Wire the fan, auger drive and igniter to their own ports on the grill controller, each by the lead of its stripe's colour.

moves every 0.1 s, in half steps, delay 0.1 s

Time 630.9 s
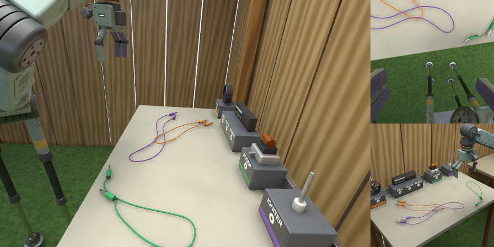C525 R442523412500600500486500401120e427506335

hold
B501502499
B503507497
B506514495
B510520492
B513526490
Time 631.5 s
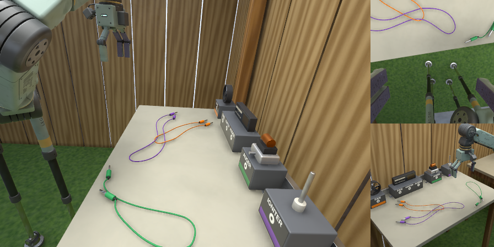C525 R445523415500600500485500401120e429506338

B516532488
B518536486
B519540485
B520540484
B520541484
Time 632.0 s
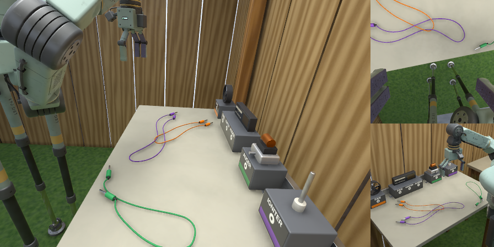C525 R458523426500600500480500402120e438506350

B521541484
B519540485
B518537485
B516532487
B513527490
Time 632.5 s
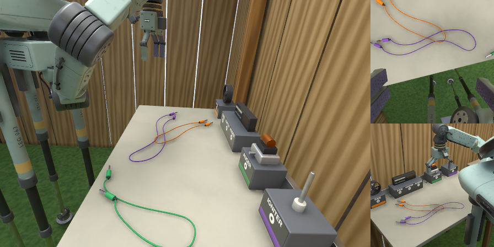C525 R473523437500600500475500403120e448506362

B510521492
B508516494
B504509496
hold
hold
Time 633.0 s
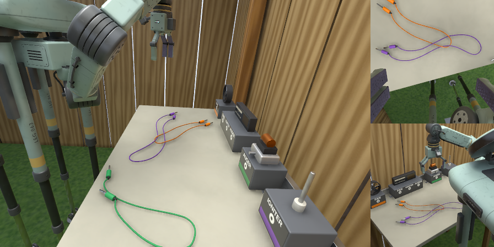C525 R478523441500600500473500404120e452506366

hold
hold
hold
hold
R501506484500502500460
R502514466500510500460e475510474
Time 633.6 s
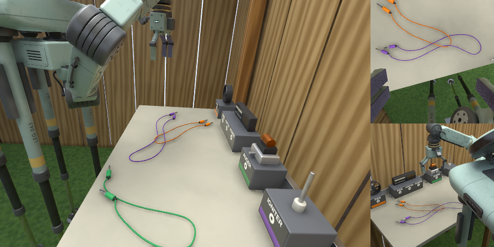C525 R478523440500600500473500404120e451506365

R502524443500536500460e449510456
R502532430500562500460e427508450
R503540425500578500460e415506451
R503542428500584500460e414502460
R502542433500586500460e414496470
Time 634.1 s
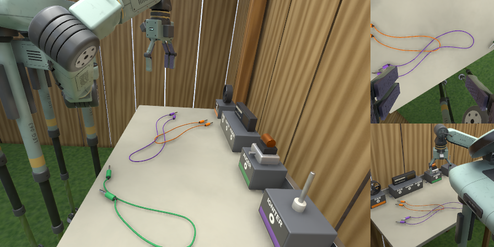C525 R478531424500600500431500427088e433508353

R500542437500586500460e413494478
R497544440500588500460e425502481
R495544441500590500467e441516479
R494542446500586500500e461532475
R493542448500588500500e457526480
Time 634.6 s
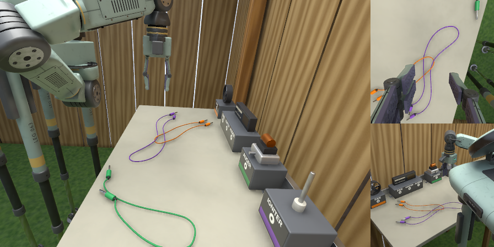C525 R478543407500600500400500499042e415511347

R490544450500590500500e455526481
R485544451498588501500e455526484
R484544452498588501500e455534481
R483542455500588500500e447518493
R479544456500590500500e439512496
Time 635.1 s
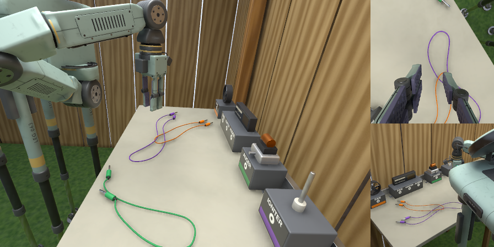C525 R474555394500600500431500572032e402518343

R476544458498588501500e446518496
R473546458498590501500e438512502
R472546456500590500500
R467544457499588498500
R463546458500590500500e434516510
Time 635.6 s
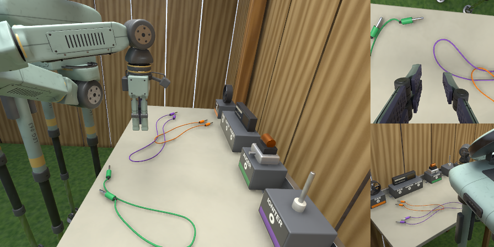C525 R467567383500600500505500600032e385519345

R460548457500590500500e436526508
R460548457500586500500e435510520
R455550457498588501500e430498530
R453548455498586501500e436526518
R455544457500576500500e442536516
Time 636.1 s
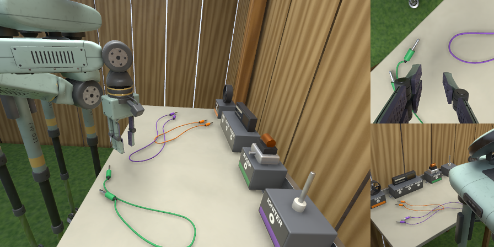C525 R456580372500600500576500565032e367524350

R458538461500564500500e446522521
R468524471498540501500
R480514480498522501500
R490508490
hold
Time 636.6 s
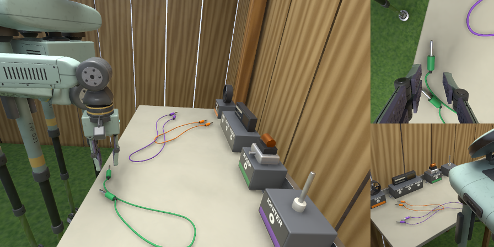C525 R448587364500600500596500528032e358528354

R500500500
hold
R500500500500500500500
hold
R501510502
R501526502
R502540503
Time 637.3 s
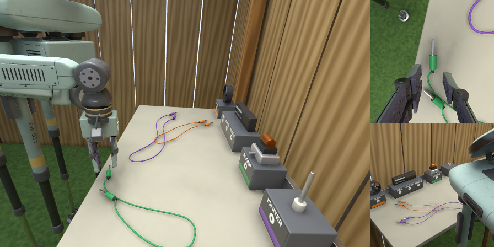C525 R448589364500600500596500528032e358529353

R501546502
R501540502500502500493
R500526500
R500516500499500498469
R500508500
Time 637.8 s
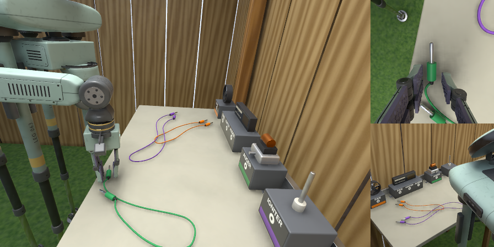C525 R448598364500600500596500527023e359532352

R498504501500500500500
hold
hold
R502484499500496500500
R507466500500488500500
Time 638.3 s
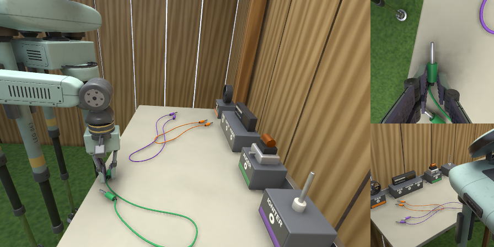C525 R448599364500600500596500528013e359532352

R518452501500464500500
R531448504500438500500
R546452505500420500500
R555462506500414500500
R559474505500414500500
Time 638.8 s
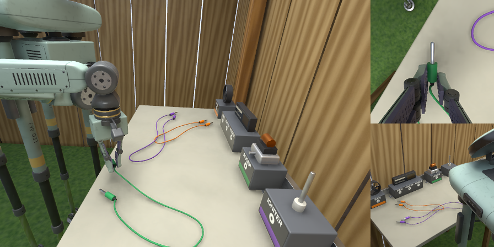C525 R456586365500600500572500569013e369531346

R560480507500410500500
R560486507500412500500
R560490507500412500500
R559494505500412500500e570514480
R558496506499412498500e560496490
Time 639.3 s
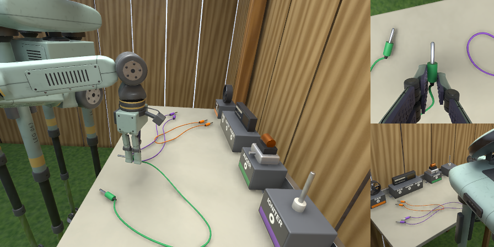C525 R472582366499600500500500600013e389536339

R556498508500412497500e557498492
R555498506499412498500
R556502505500412500500e558496496
R558502506500412500500e556490500
R555502506499412498500e554504499
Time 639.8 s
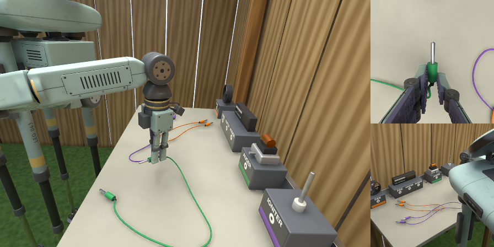C525 R487582368499600500428499569013e405534337

R553504507500412497500
R555506506502410499500e556512500
R556506505500412500500e550490507
R556506505499412498500e552494509
R556506508499412498500
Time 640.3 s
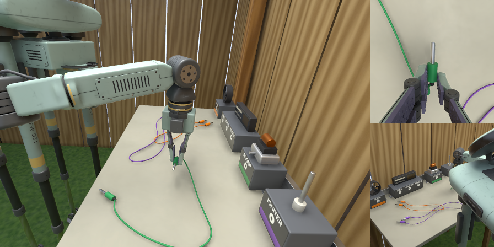C525 R501583369499600500400499496013e420536338

R558508506499412498500
R560510507499412498500
R560510507500412500500
R563512507500410500500
R563512507500412497500
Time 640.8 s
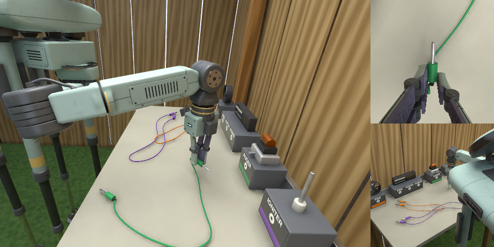C525 R517585371499600500433500425013e436541341

R563514507500414497500
R560514507499424498500
R553512507499436498500
R539510505499456498500
R525508503499476498500
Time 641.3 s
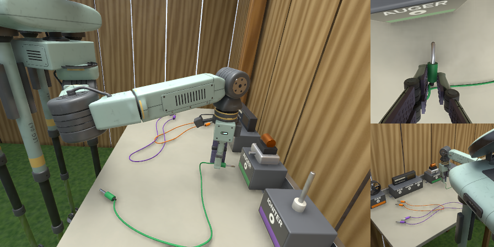C525 R533589373500600500495500400013e449544346

R513504500500490497500
hold
hold
R500500500500500500500
R503500500
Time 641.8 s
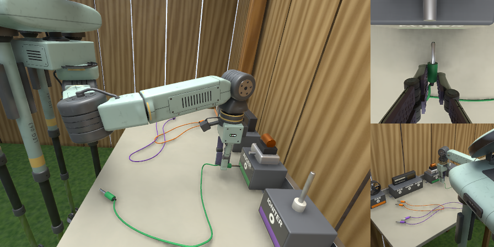C525 R535589373501600500502500400013e450545347

R512500503
R524500505
R530500503
R528500501499498498500
R527500499
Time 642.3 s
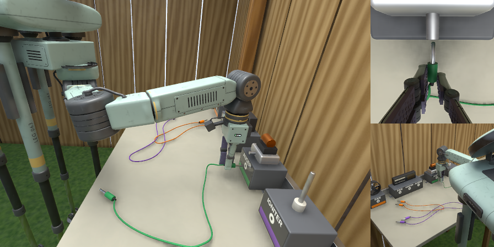C525 R540589374500600500502500400013e454545350

R530500500499500496500
R533500500
R533500500499502496500
R533500500
R530500500500502493500
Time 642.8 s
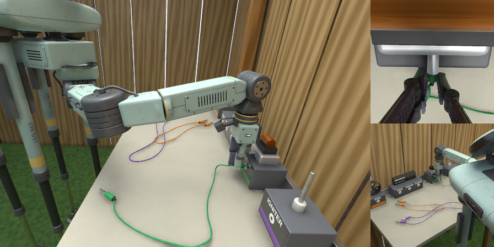C525 R547589374502600500503500400013e460544354

R528500501
R524500499
R522500499
R519500498
R506500498499502496500
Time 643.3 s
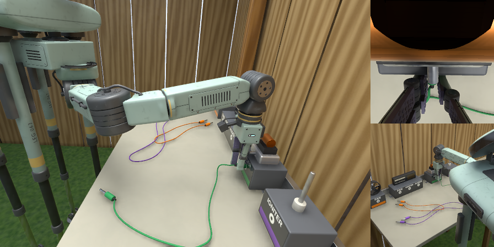C525 R548589374501600500503500400013e461544354

R492500499499502498500
R489500498500500500500
hold
hold
hold
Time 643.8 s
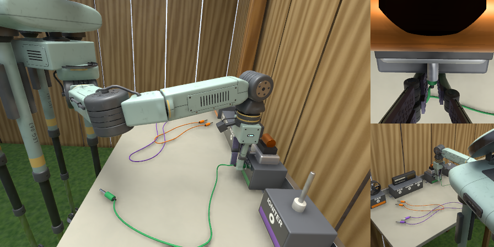C525 R547589374502600500503500400013e459544353

R498500501500500503510
R498500501499500506508
R484498499
R469500499
R460498497
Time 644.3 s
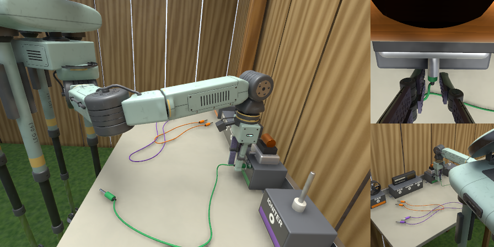C525 R544589374500600499503499400022e458544352

R462498499
R474500499
hold
hold
R500500500500502500488
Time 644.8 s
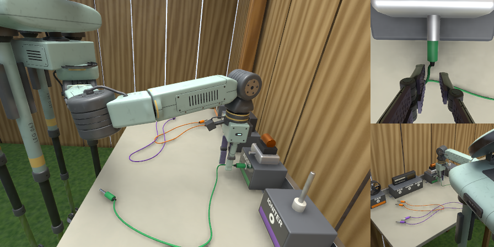C525 R539589374500600500503500400021e453544349

hold
hold
hold
hold
hold
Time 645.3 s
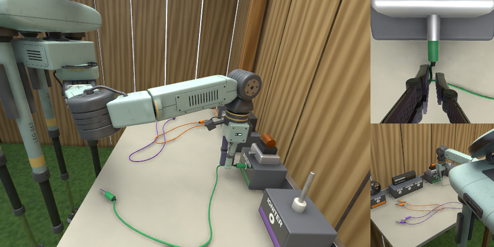C525 R538589374500600500502500400009e453544349

R502500499
R509500498
R519500498500500497500
R527500499501500494500
R530500500500500493500
R526500501
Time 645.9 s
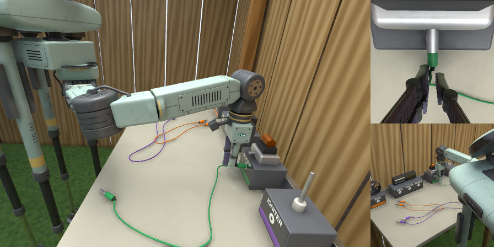C525 R541589374500600500503500400010e455544350

R522500499
R507500500500502497500
R493500498500502500500
R492500499
hold
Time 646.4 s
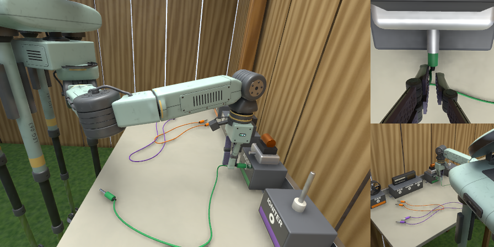C525 R540589374499600500503500400009e455544350

hold
hold
R499502498500500500514
hold
hold
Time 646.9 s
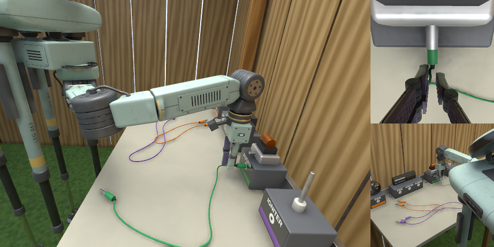C525 R540589373500600500502500400017e454544350

hold
R498498501500500500509
R490488500500502500500
R478476497500510500500
R458466491500536500500
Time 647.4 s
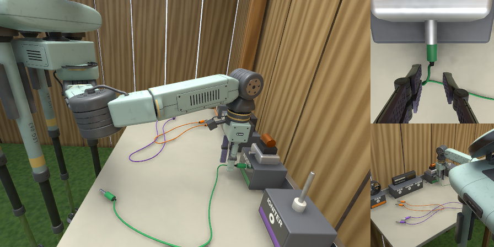C525 R538587373500600500500500400032e453543349

R444464485500562500500e446456478
R437470480500578500500e436448478
R435476477501584502500
R435484477501584502500
R436488476501586502500
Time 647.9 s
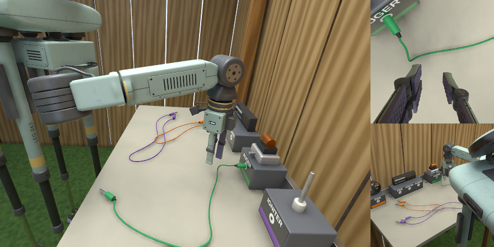C525 R521580368500600500437500423032e436533343

R439492476501586502500
R439494476501588502500
R441496475501588502500
R443498475501586502500e440492490
R443500475500588500500e440492493
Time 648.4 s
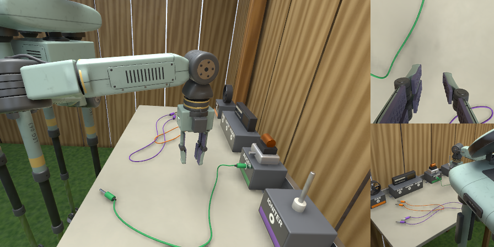C525 R506578362500600501400500491032e419529340

R443502475500588500500
R442502476501588502500
R443502475501588502500
R443504475501588502500
R443506475501588502500e438490507
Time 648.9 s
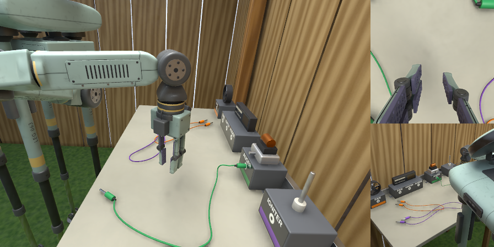C525 R491579356501600501424500565032e401524341

R443508475501586502500e440506503
R441508475498588501500e440520500
R438508472498588501500e436510508
R439510473500584500500
R437514473501586502500e436496518
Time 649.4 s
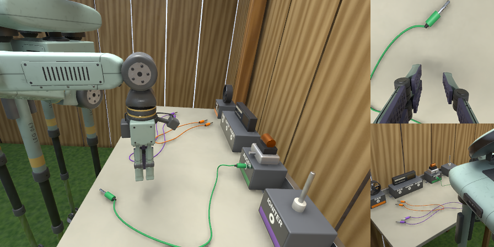C525 R475581349501600500493500600032e384525343

R437516473501584502500e438518512
R441518472500578500500e438518514
R447516477500564500500
R461512485501542502500
R476510491501522502500
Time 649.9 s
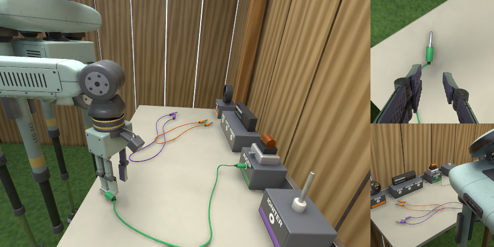C525 R460585343501600500552499585032e370527347

R488506494498510501500
hold
R500500500500500500500
hold
R500502500
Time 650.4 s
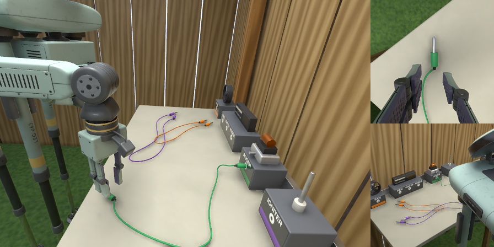C525 R459586342500600500556500583032e368527348

R500508503500498500500
R499518506500496500500
R499530508500496500500
R499536508500496500500
R499538506
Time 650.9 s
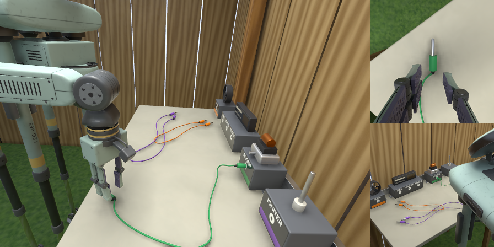C525 R459592344500600500554500584032e368530347

R500536503
R501528502
R500518500500500500468
R500508500
R500504500
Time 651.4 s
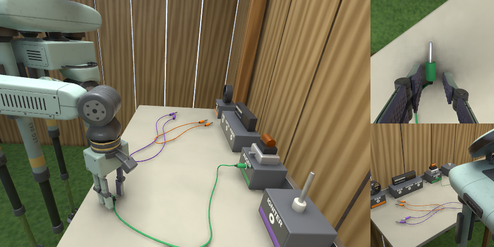C525 R459598344500600500553500585027e368532346

hold
R500502500
hold
hold
hold
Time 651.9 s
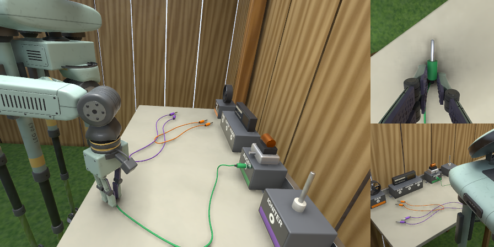C525 R459598344500600500553500585013e368532346

hold
R502484503500498500500
R508466507500490500500
R520446520500464500500
R535440536501438502500
R551446551501424502500
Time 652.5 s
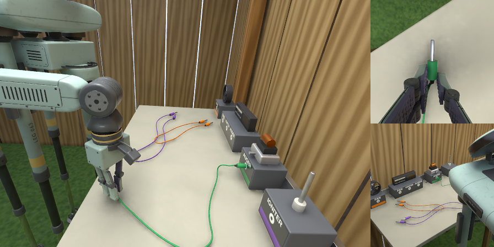C525 R461590347501600500538500592013e372529346

R559460558501418502500
R562474561500414500500
R560484560500414500500
R560490560500414500500
R560494560500412500500
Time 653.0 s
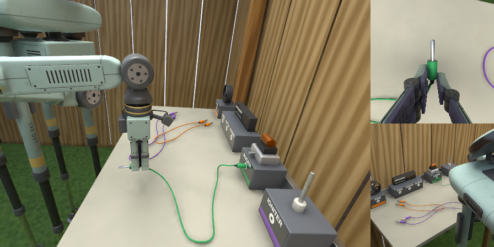C525 R477582362499600500463500593013e393530339

R556498558500414500500
R556500558500412500500
R557502555500414500500
R556502558500412500500
R556504558500412500500
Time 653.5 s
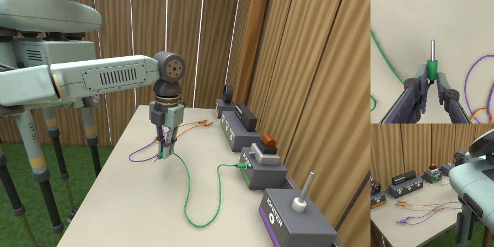C525 R492581377499600499408499539013e415534338

R556506558499412498500
R556508558499412498500e572490518
R556508558499412498500e571484524
R558508559500412500500e573500523
R558510559502414499500
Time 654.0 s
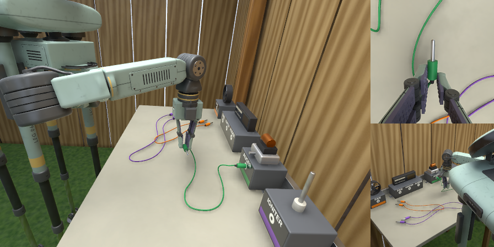C525 R507583392500600497408499461013e436535343

R559512561502412499500
R560512562500412497500
R562514566500414497500
R562516566500416497500
R557514562500426497500
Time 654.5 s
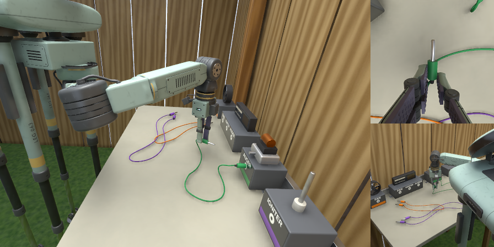C525 R523586409502600499462500407013e457540352

R548512554500440497500
R534510542499458498500
R522508526499476498500
R510504513
R502500503502498499500
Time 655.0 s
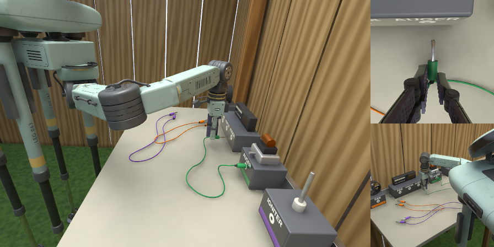C525 R533589420503600499503499400013e466542359

hold
hold
hold
R513500500
R525500503
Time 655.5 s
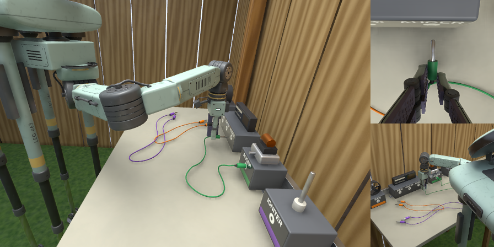C525 R533589420503600500503500400013e466543359

R530500503
R527500502500500500500
R528500501
R532500499499500496500
R533500500
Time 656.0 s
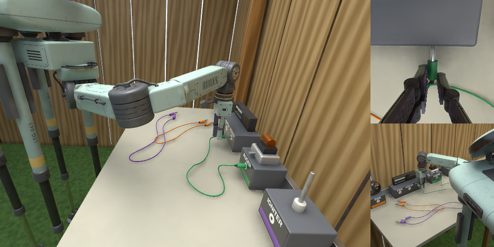C525 R540589420503600500503500400013e471543364

R533500500
R534500499501502494500
R532500499500502493500
R527500499501502492500
R524500499
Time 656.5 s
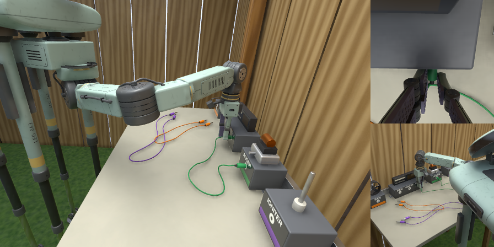C525 R546589420503600500503500400014e473543366

hold
R514500499
R502500499500500497500
R486500498500500500500
R484500499498500501500
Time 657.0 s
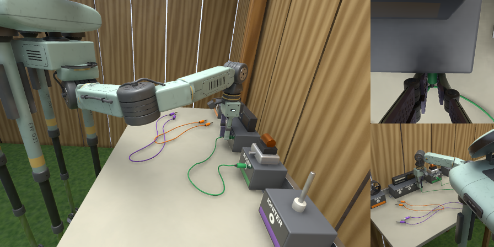C525 R546589420504600500503500400013e473542366

hold
hold
hold
R497500500500500507510
R497500500500500510508
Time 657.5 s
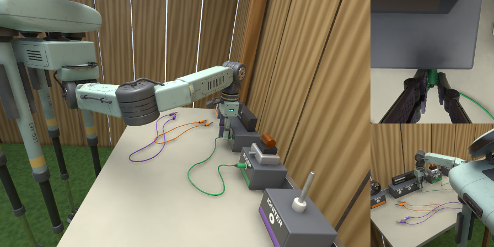C525 R545589420502600500503500400015e473542366

R484500499
R470500500
R462500499500502500500
R463500498
R476502498
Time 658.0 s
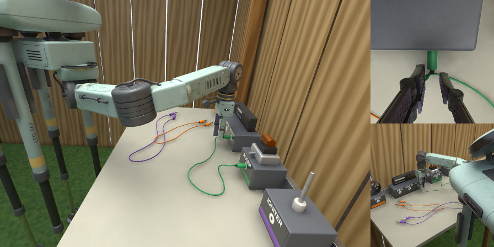C525 R538589420500600500502500400022e470542363

hold
hold
R501500502500500500488
hold
hold
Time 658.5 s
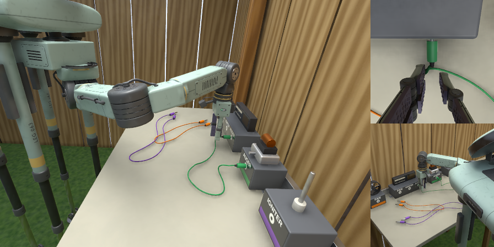C525 R537589420500600500502500400016e469542362

hold
hold
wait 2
R509500498
R519500498500500497500
R524500499499500496500
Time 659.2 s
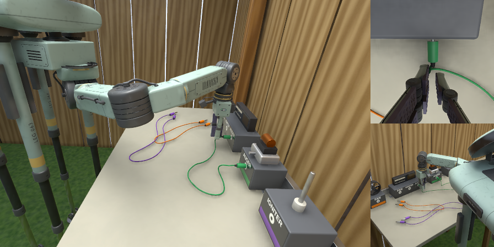C525 R538589420500600500503500400010e470542363

R524500499501500494500
R523498500
R524498499500502493500
R524500499500502493500
R522500499
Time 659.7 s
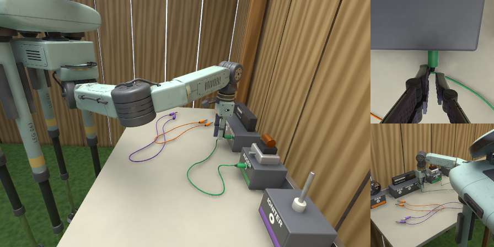C525 R540589420500600500503500400010e471543364

R506500498500502497500
R493500498500502500500
R492500499
hold
hold
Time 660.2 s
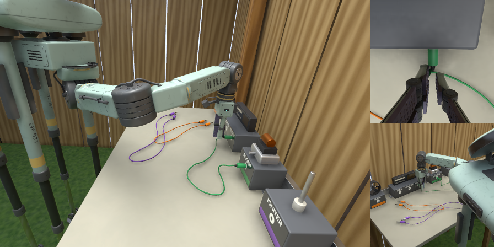C525 R539589420500600500503500400009e470542363

R499500498
R499500498500500500513
hold
hold
hold
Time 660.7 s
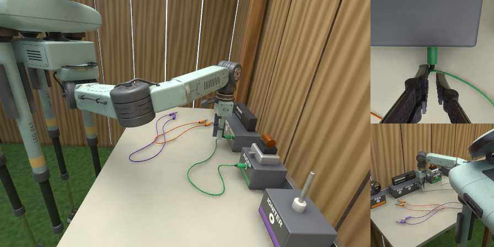C525 R539589420500600500503500400018e470542363

hold
hold
R498498501500500500509
R488484504
R477468513500494500500
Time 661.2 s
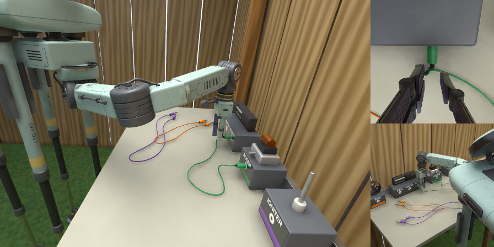C525 R538588420500600500503500400029e470542363

R463452543500480500500e499466508
R455450579500468500500e509450526
R461466610500456500500e528458547
R472488625498452501500
R478508637500448503500
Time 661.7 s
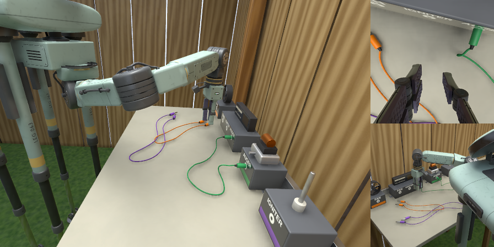C525 R529579442500600499533499405031e474533371

R484518638501448502500
R488526617502458499500
R490530596502468499500
R492526569502478499500
R493518540500488500500
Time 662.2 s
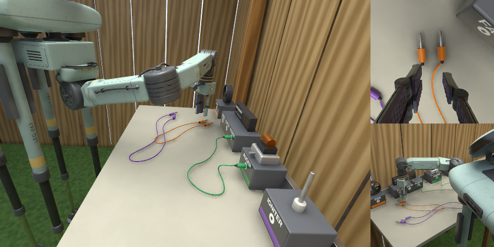C525 R525585471500600499563500423032e487536390

R498508517
hold
hold
R499500498
R500504500
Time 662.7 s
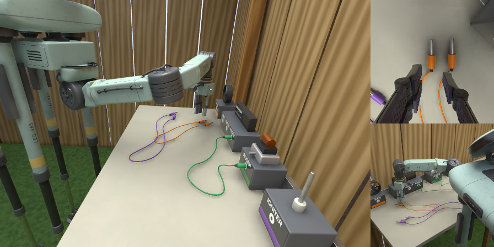C525 R525586473500600499565499424031e487537392

R501520502
R501538502503498500500
R501548502
R500548500500500500493
R500536503
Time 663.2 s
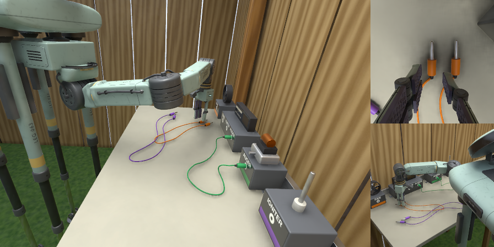C525 R525595473500600500565500424030e488541391

R500524500500500500470
R500512500
hold
R502504499
hold
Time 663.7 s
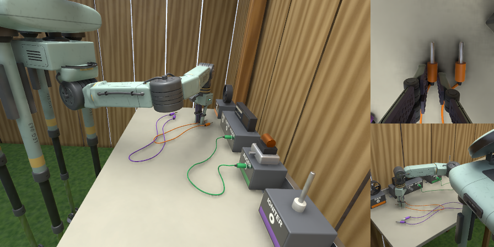C525 R525598473500600500565500424014e488543391

hold
R501488502500502500500
R501470512500508500500
R500452543500526500500
R500446576499546498500
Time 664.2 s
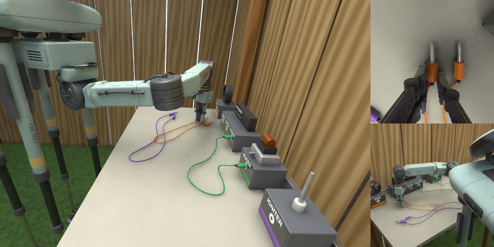C525 R525593477500600501558501419013e489540394

R505460599499560498500
R511478607500566500500
R519498598500562500500
R527506582502550499500
R528508557502532499500
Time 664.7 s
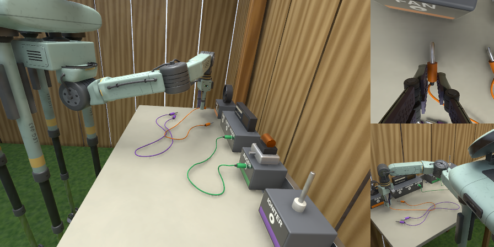C525 R529588502499600500510500401013e493535419

R524508532502516499500
R516506511
R507502502502502499500
R500500500
hold
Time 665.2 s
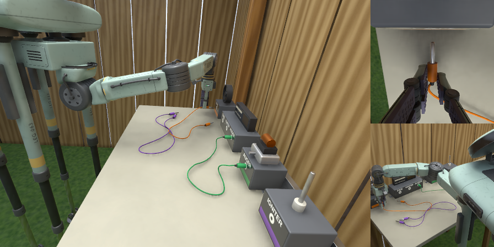C525 R532589506500600501502501400013e494536424

R502500499
R512500499499500498500
R520502500
R526502501
R527500502
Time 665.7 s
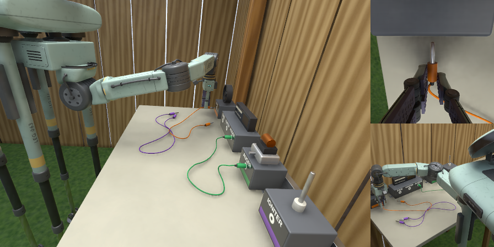C525 R536589506500600500502500400013e494536426

R530500503
R531500501499500496500
R533500500
R533500500
R530500500
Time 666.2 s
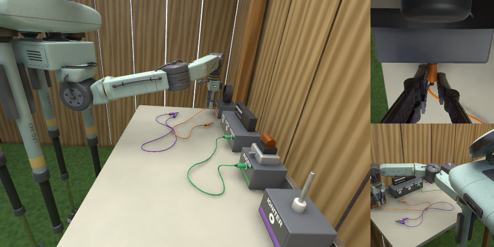C525 R543589506501600500503500400013e494537431

R522500499
R516500498501502494500
R517500500
hold
R516500498
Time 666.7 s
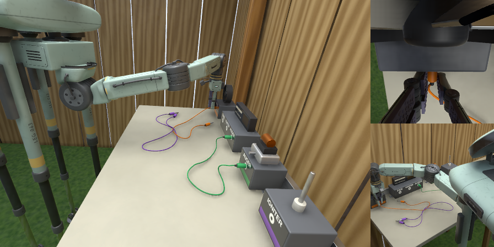C525 R544589506501600499503499400013e494538432

R509500498502500496500
R503500498502500499500
R502500499
R502500499500502500500
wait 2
R502500499500500500510
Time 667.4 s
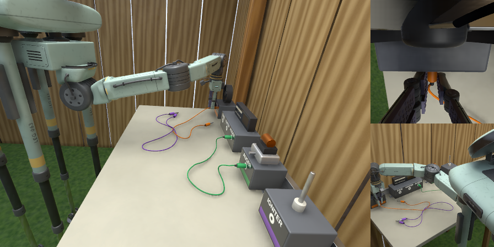C525 R544589506500600500503500400013e494538431

hold
hold
hold
R497498500500500500508
R490488500
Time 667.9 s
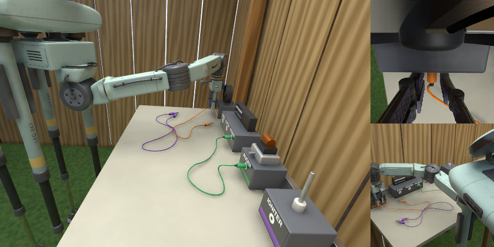C525 R544589506500600500503500400024e494538431

R483474500500494500500
R470456503500472500500
R458448504500450500500
R450454507500444500500
R450470507498450501500
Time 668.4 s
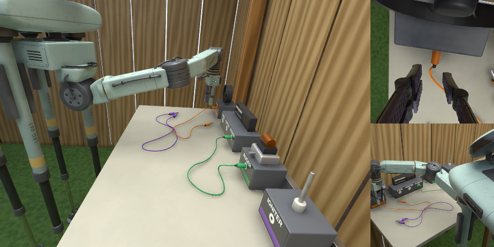C525 R536579507501600500527500404031e493533428

R462490506498466501500
R475504504500482500500
R488506501
R496502501
hold
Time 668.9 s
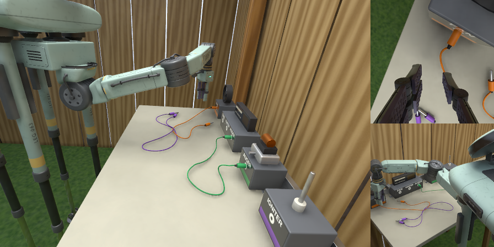C525 R529578508501600500547500412031e493532427

hold
B500499500
B502496500
B506489500
B510481500
B514473500
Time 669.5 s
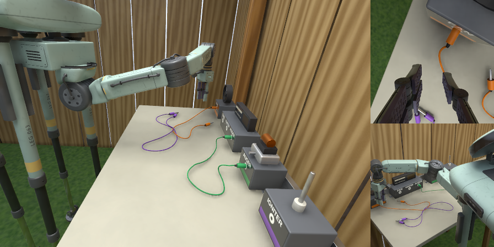C525 R530578505501600500547500412031e494532422

B517467500
B520463500
B521461500
B521460501
B520461501
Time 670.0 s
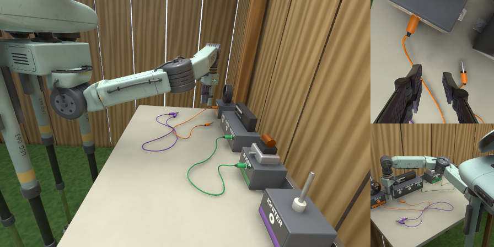C525 R534578485501600500547500412031e498532401

R500500500 B519465500
B516470500
B513475500
B509482500
B505491500
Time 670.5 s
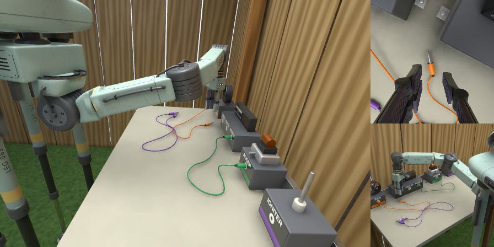C525 R538578466501600500547500412031e502532384

hold
hold
hold
hold
hold
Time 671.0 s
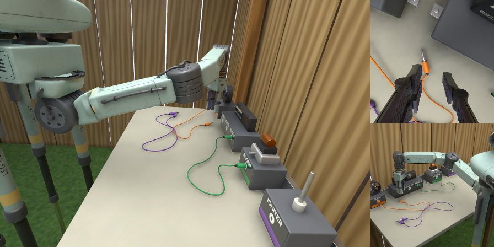C525 R538578466501600500547500412031e502532384

R491510502500498500500
R481520502500494500500
R477532503500480500500
R478536501500468500500
R481532502500474503500
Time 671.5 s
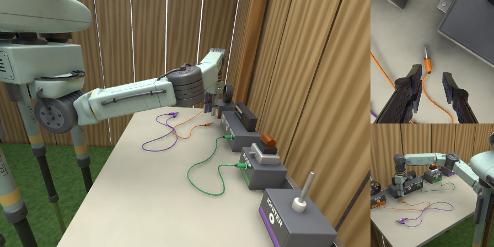C525 R534584466501600500558500419031e503535382

R486522501500484503500
R493510500
hold
hold
R500518500
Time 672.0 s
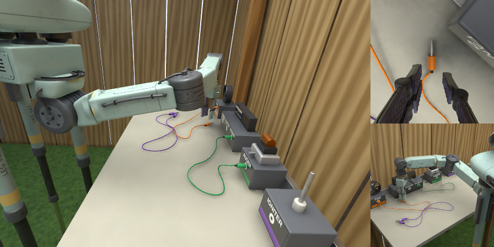C525 R532587466500600500564500423031e503536381

R500538500500498500500
R500550500
R500548500502500499493
R500536500502500499500
R500522500500500500469
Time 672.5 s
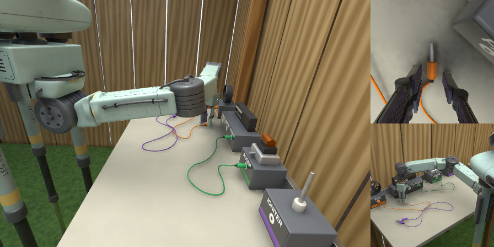C525 R532597466500600500565500424027e504542380

R500510500
R500506500
hold
hold
R499488498500504500500
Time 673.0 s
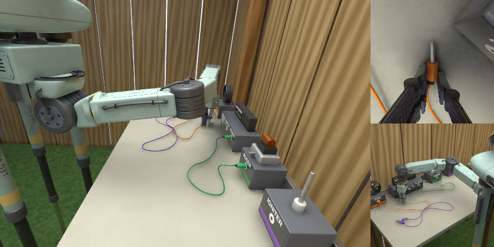C525 R532598466500600501565501424013e504542380

R496470495500514500500
R490456493500542500500
R484454489499570498500
R492466486498578501500
R507480482498570501500
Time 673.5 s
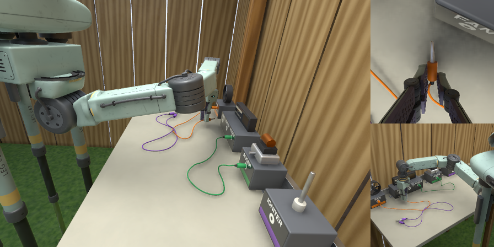C525 R530589464501600500527500404013e503536378

R516496485500550500500
R518502494500528500500
R512504499500512500500
hold
hold
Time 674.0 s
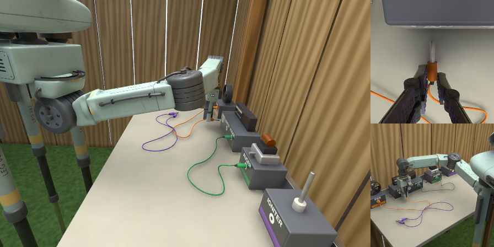C525 R533589462500600500502500400013e503535377

hold
R511500502
R524500502
R528500501
R528500501
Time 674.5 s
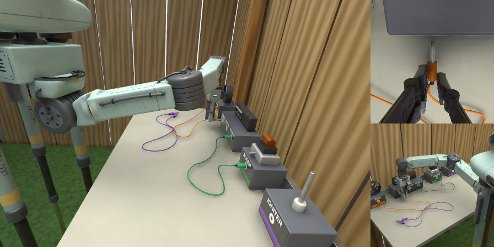C525 R537589462500600500502500400013e503536379

R528500501500500497500
R530500500
R531500501500500497500
R533500500500500497500
R530500500501500494500
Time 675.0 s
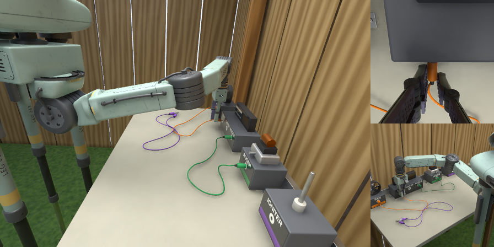C525 R543589462500600500503500400013e503536382

R524500499
R517500500
hold
hold
hold
R507500500502502496500
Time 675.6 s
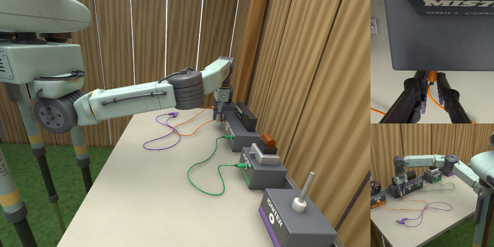C525 R545589462500600500503500400013e503537383

R500500500502502499500
R499500498
hold
hold
R499500498500500500510
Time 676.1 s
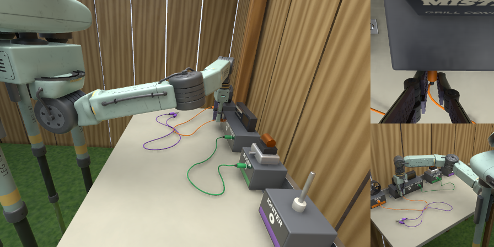C525 R545589462501600500503500400013e503537382

hold
hold
hold
R492492503500500500508
R481482505500496500500
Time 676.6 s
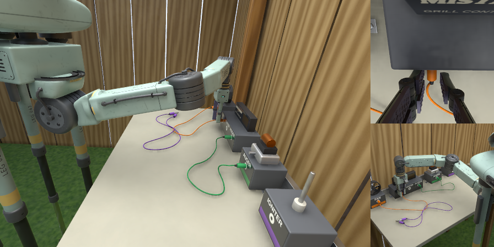C525 R544588462501600500503500400027e503536382

R458472511500480500500
R430466523498454501500
R411470535498434501500
R406480541500422500500
R407490546500416500500
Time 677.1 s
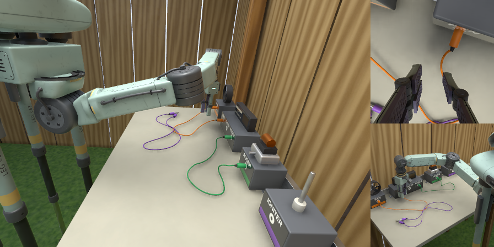C525 R526581469501600500546500411031e502533383

R409498546498416501500
R405504550500414503500
R409510546500418503500
R412516547501424502500
R420520543500434500500
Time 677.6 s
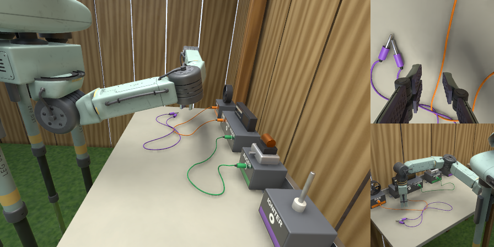C525 R502583482500600500594500466031e502535392

R437520533500452500500
R459518521500472500500
R478512511501486502500
R491504504
hold
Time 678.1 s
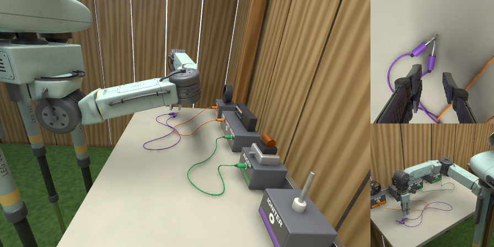C525 R492586487500600500600500491031e502538398

hold
R500500500
R500512500
R498530501500502500500
R498544501
R500550500
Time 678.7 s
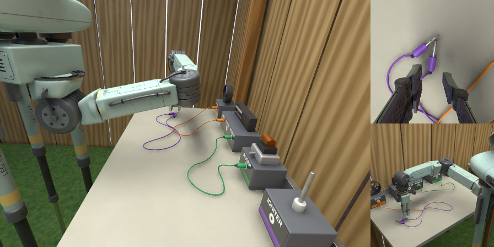C525 R492590487500600501599500490031e502540398

R502542499
R500528500
R500516500500500500468
R500508500
R500506500
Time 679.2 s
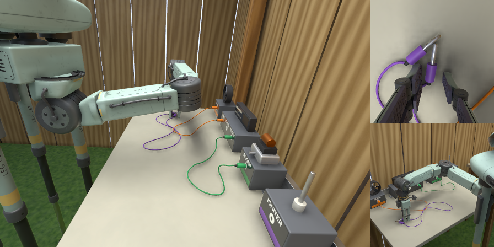C525 R492598487500600501599500490029e503543397

hold
hold
hold
hold
R504504499499500498500
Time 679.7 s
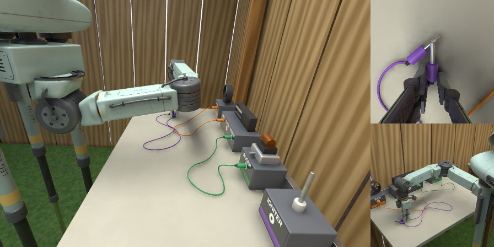C525 R491598487499600500599501490013e503544398

hold
hold
hold
R501504482
R501498462500502500500
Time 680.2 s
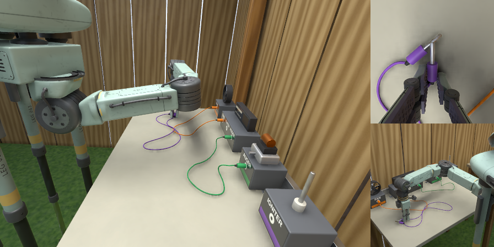C525 R491598487499600500599501490013e503543397

R505472444500512500500
R513442438498526501500
R532432433496546501500
R554442429494564502500
R570460427494574502500
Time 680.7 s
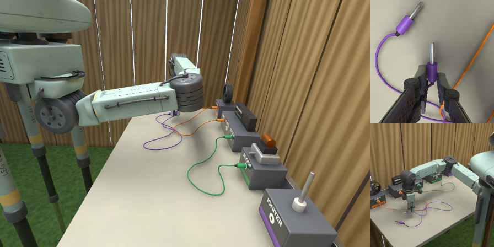C525 R496587472500600499594500466013e503536381

R574476429495578504500
R576490432495578504500
R582500433495578504500
R582510436496576505500
R583516437496574505500
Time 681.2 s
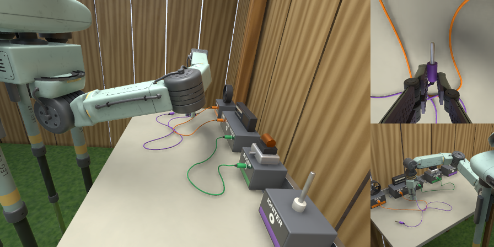C525 R516583453494600497549500413013e501534366

R576520445498566504500
R566522455498552501500
R550518470500534500500
R530514483500516500500
R514508492
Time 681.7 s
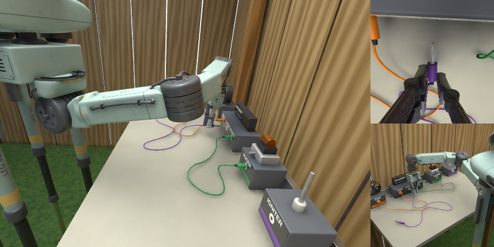C525 R533588441490599500504501400013e500536360

hold
R500500500500500500500
R498500501
R501500502
R511498504500500503500
R522498503499500506500
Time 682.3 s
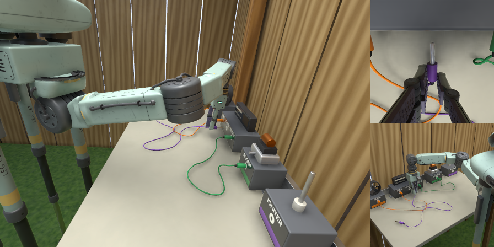C525 R535589441489599500502500400013e501537361

R527500502499500506500
R528500501
R528500501500500497500
R528500501
R531500501500500497500
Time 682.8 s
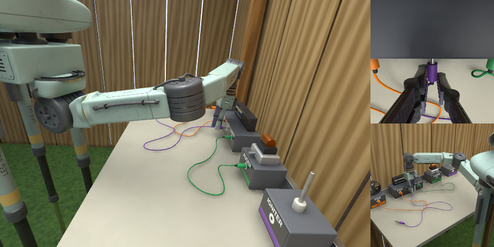C525 R542589441487599500502500400013e502538365

R534500502
R531500501
R530500500501502494500
R520500500501502494500
R518500501501502494500
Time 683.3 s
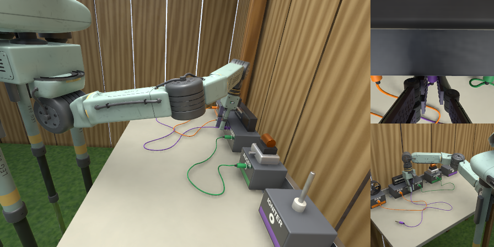C525 R546589442487599499503499400013e502538368

hold
R516498501
R507498500502502499500
R500498500501502502500
R497498500
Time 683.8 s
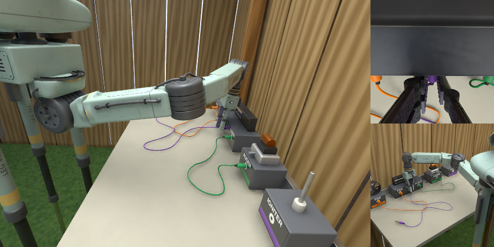C525 R546589442488599499503499400013e502538368

hold
hold
R500498500501502502510
hold
hold
hold
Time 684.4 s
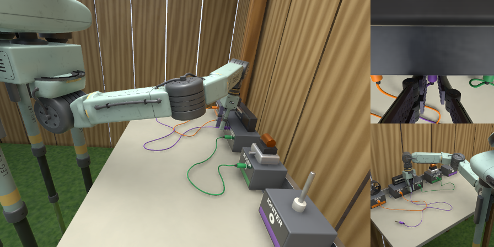C525 R545589442488599500502500400023e502538368

R497500500501500502508
R485490504
R471478512500498500500
R445470534499490498500
R421470555499482496500
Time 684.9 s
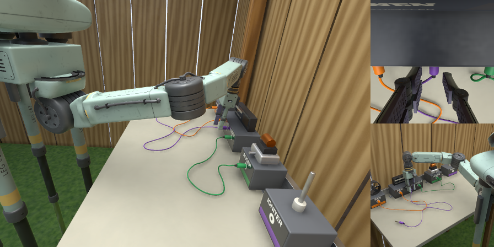C525 R541586443488599500503500400031e502536368

R409476572501478494500
R404482583501474494500e498476544
R405490587502472496500
R406496591502470496500
R411502588502472496500
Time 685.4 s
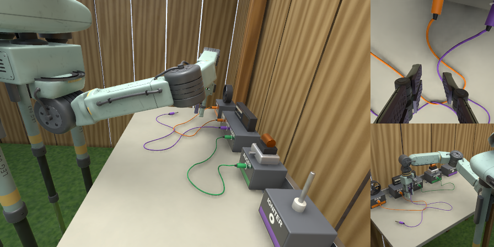C525 R517581464493600498526500403031e501531379

R408506590502470493500
R409510589504472495500
R411512591504474495500
R422518579504478495500
R432520566503482498500
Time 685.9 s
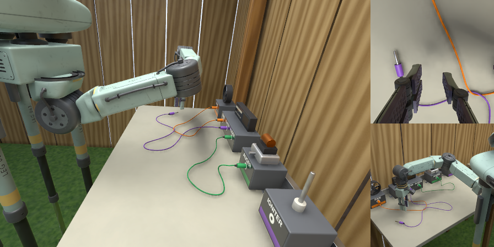C525 R494583487499600499549499413031e500531400

R455516544503488500500
R473512528502494499500
R488506511
R497502502
R500500500501500502500
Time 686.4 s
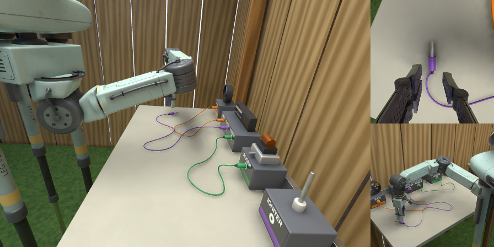C525 R485586496501600500555499417031e498532407

hold
R500504500
R499520498
R499538498
R499548498500498500500
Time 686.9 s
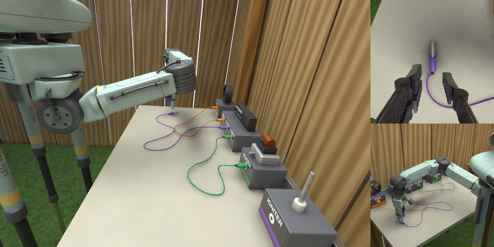C525 R485589496500600500555500417031e499534407

R500546500500498500493
R500536500
R500522500500500500469
R499510498
R500506500
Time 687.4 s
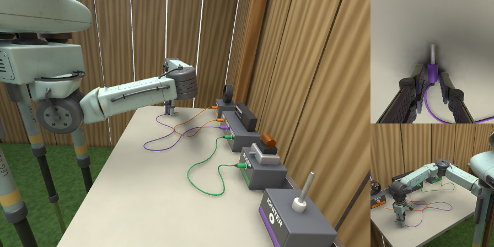C525 R485598496500600500556500417016e500538407

hold
hold
R502486496
R504466485500502500500
R513446455500504500500
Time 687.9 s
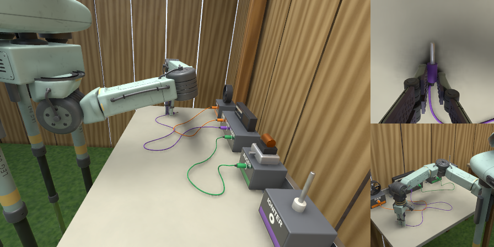C525 R485597495500600500556500417013e500536405

R525440421500508500500
R533448395500510500500
R536460382498512501500
R537474377498512501500
R539482373498512501500
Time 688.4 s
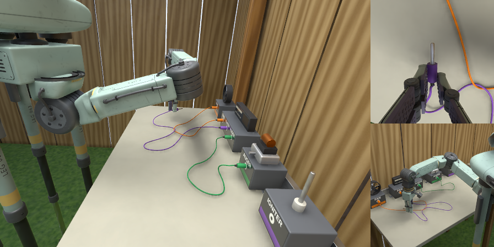C525 R492584471500600501549501413013e501530378

R538488371498512501500
R537492374498512501500
R539496373498512501500
R539498373498512501500e456504383
R540500371498514501500e450510387
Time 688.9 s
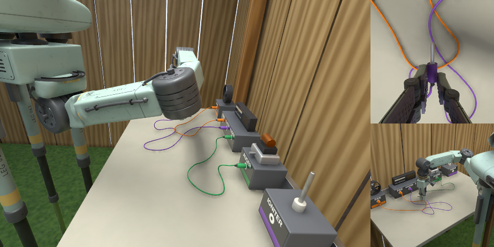C525 R502581438500600501539501408013e494532345

R539502373497514500500e445514394
R540504374497514500500
R540506374498514501500
R539506373498514501500
R539508373499514498500
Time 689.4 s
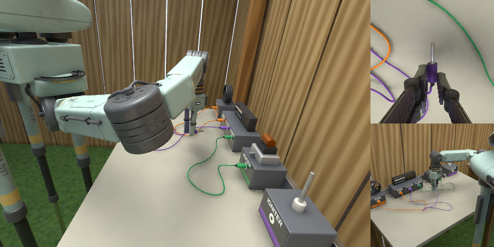C525 R512582405499600501527501404013e477537319

R539508373499512498500e424494437
R540510374498512501500e424480447
R540508374498514501500
R540510377499514498500
R540512377499512498500
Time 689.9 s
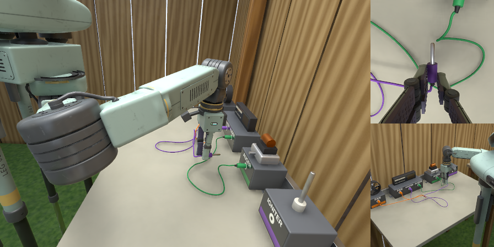C525 R522584371499600501515501401013e459538305

R538512378499510498500
R540512374497512500500
R539512380497510500500
R537512389497508500500
R530512407499508498500
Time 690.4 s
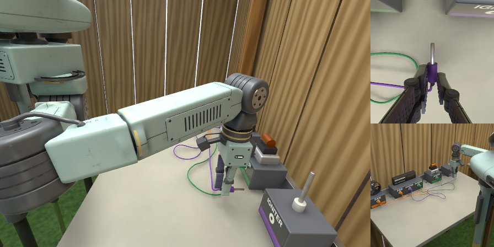C525 R532588339499600501506501400013e452542301

R522508433
R514504462
R507502482
hold
hold
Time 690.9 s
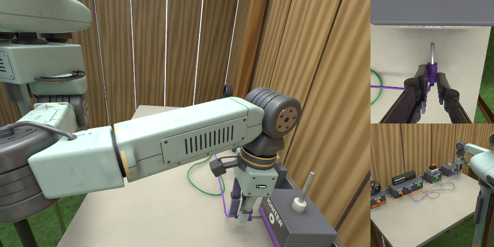C525 R536589326500600500503500400013e451543300

hold
hold
hold
R501498502
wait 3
R513500500498502501500
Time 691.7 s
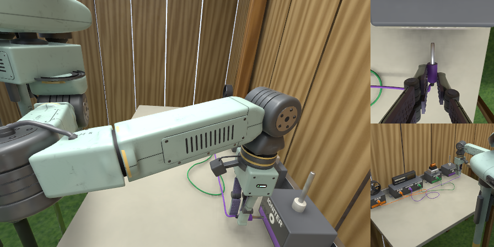C525 R536589326500600500503500400013e451543300

R524500499
R528500501
R527502499
R527500499
R531500501500500497500
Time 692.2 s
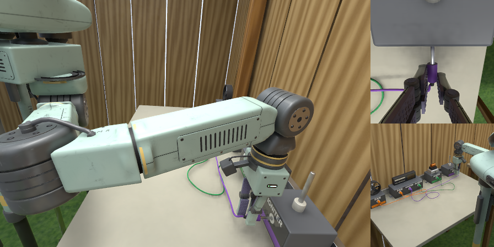C525 R542589326499600500502500400013e458542303

R533500500499500496500
R533500500
R530500500499500496500
R523500500
R517500500
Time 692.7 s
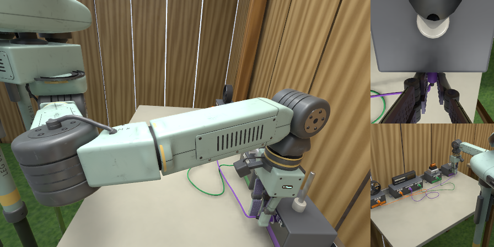C525 R548589326499600500502500400013e462542306

R517500500
R517500500500502493500
R516500501
R507500500499500496500
R497500500500500497500
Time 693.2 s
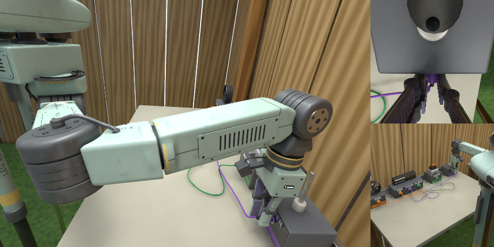C525 R548589326499600500502500400013e463542306

hold
hold
R498498501
hold
R497498500501500502510
hold
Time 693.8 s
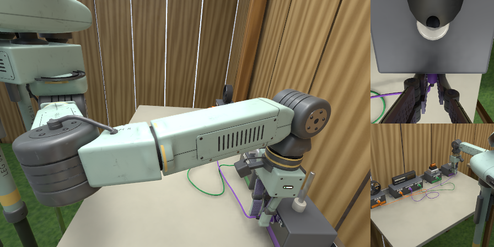C525 R548589326499600500502500400014e462542306

hold
hold
R500498500500500500516
R490486500
R477466500500500500540
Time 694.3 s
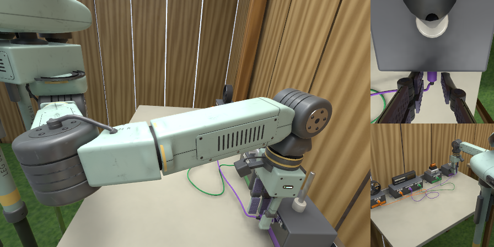C525 R547588326499600500502500400034e461542306

R453440498499500498536
R432420499
R423420498
R430434498
R448456497
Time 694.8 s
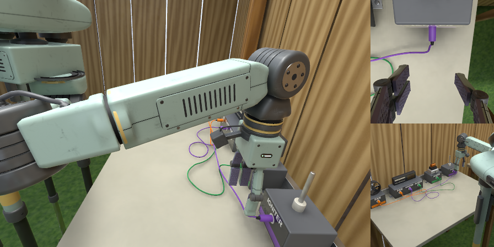C525 R531570326500600499502499400069e448533301

R464472499
R483486500
hold
hold
hold
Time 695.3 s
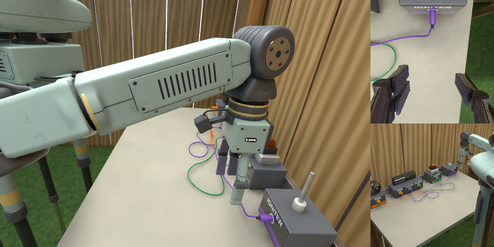C525 R527566326500600500502500400069e444532300

hold
hold
hold
hold
hold
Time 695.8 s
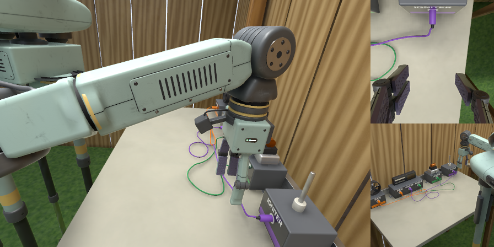C525 R527567326500600500502500400069e445532300

hold
hold
hold
hold
hold
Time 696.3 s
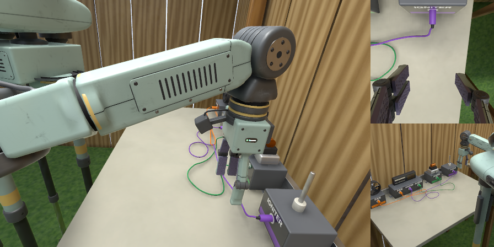C525 R527567326500600500502500400069e445532300

done
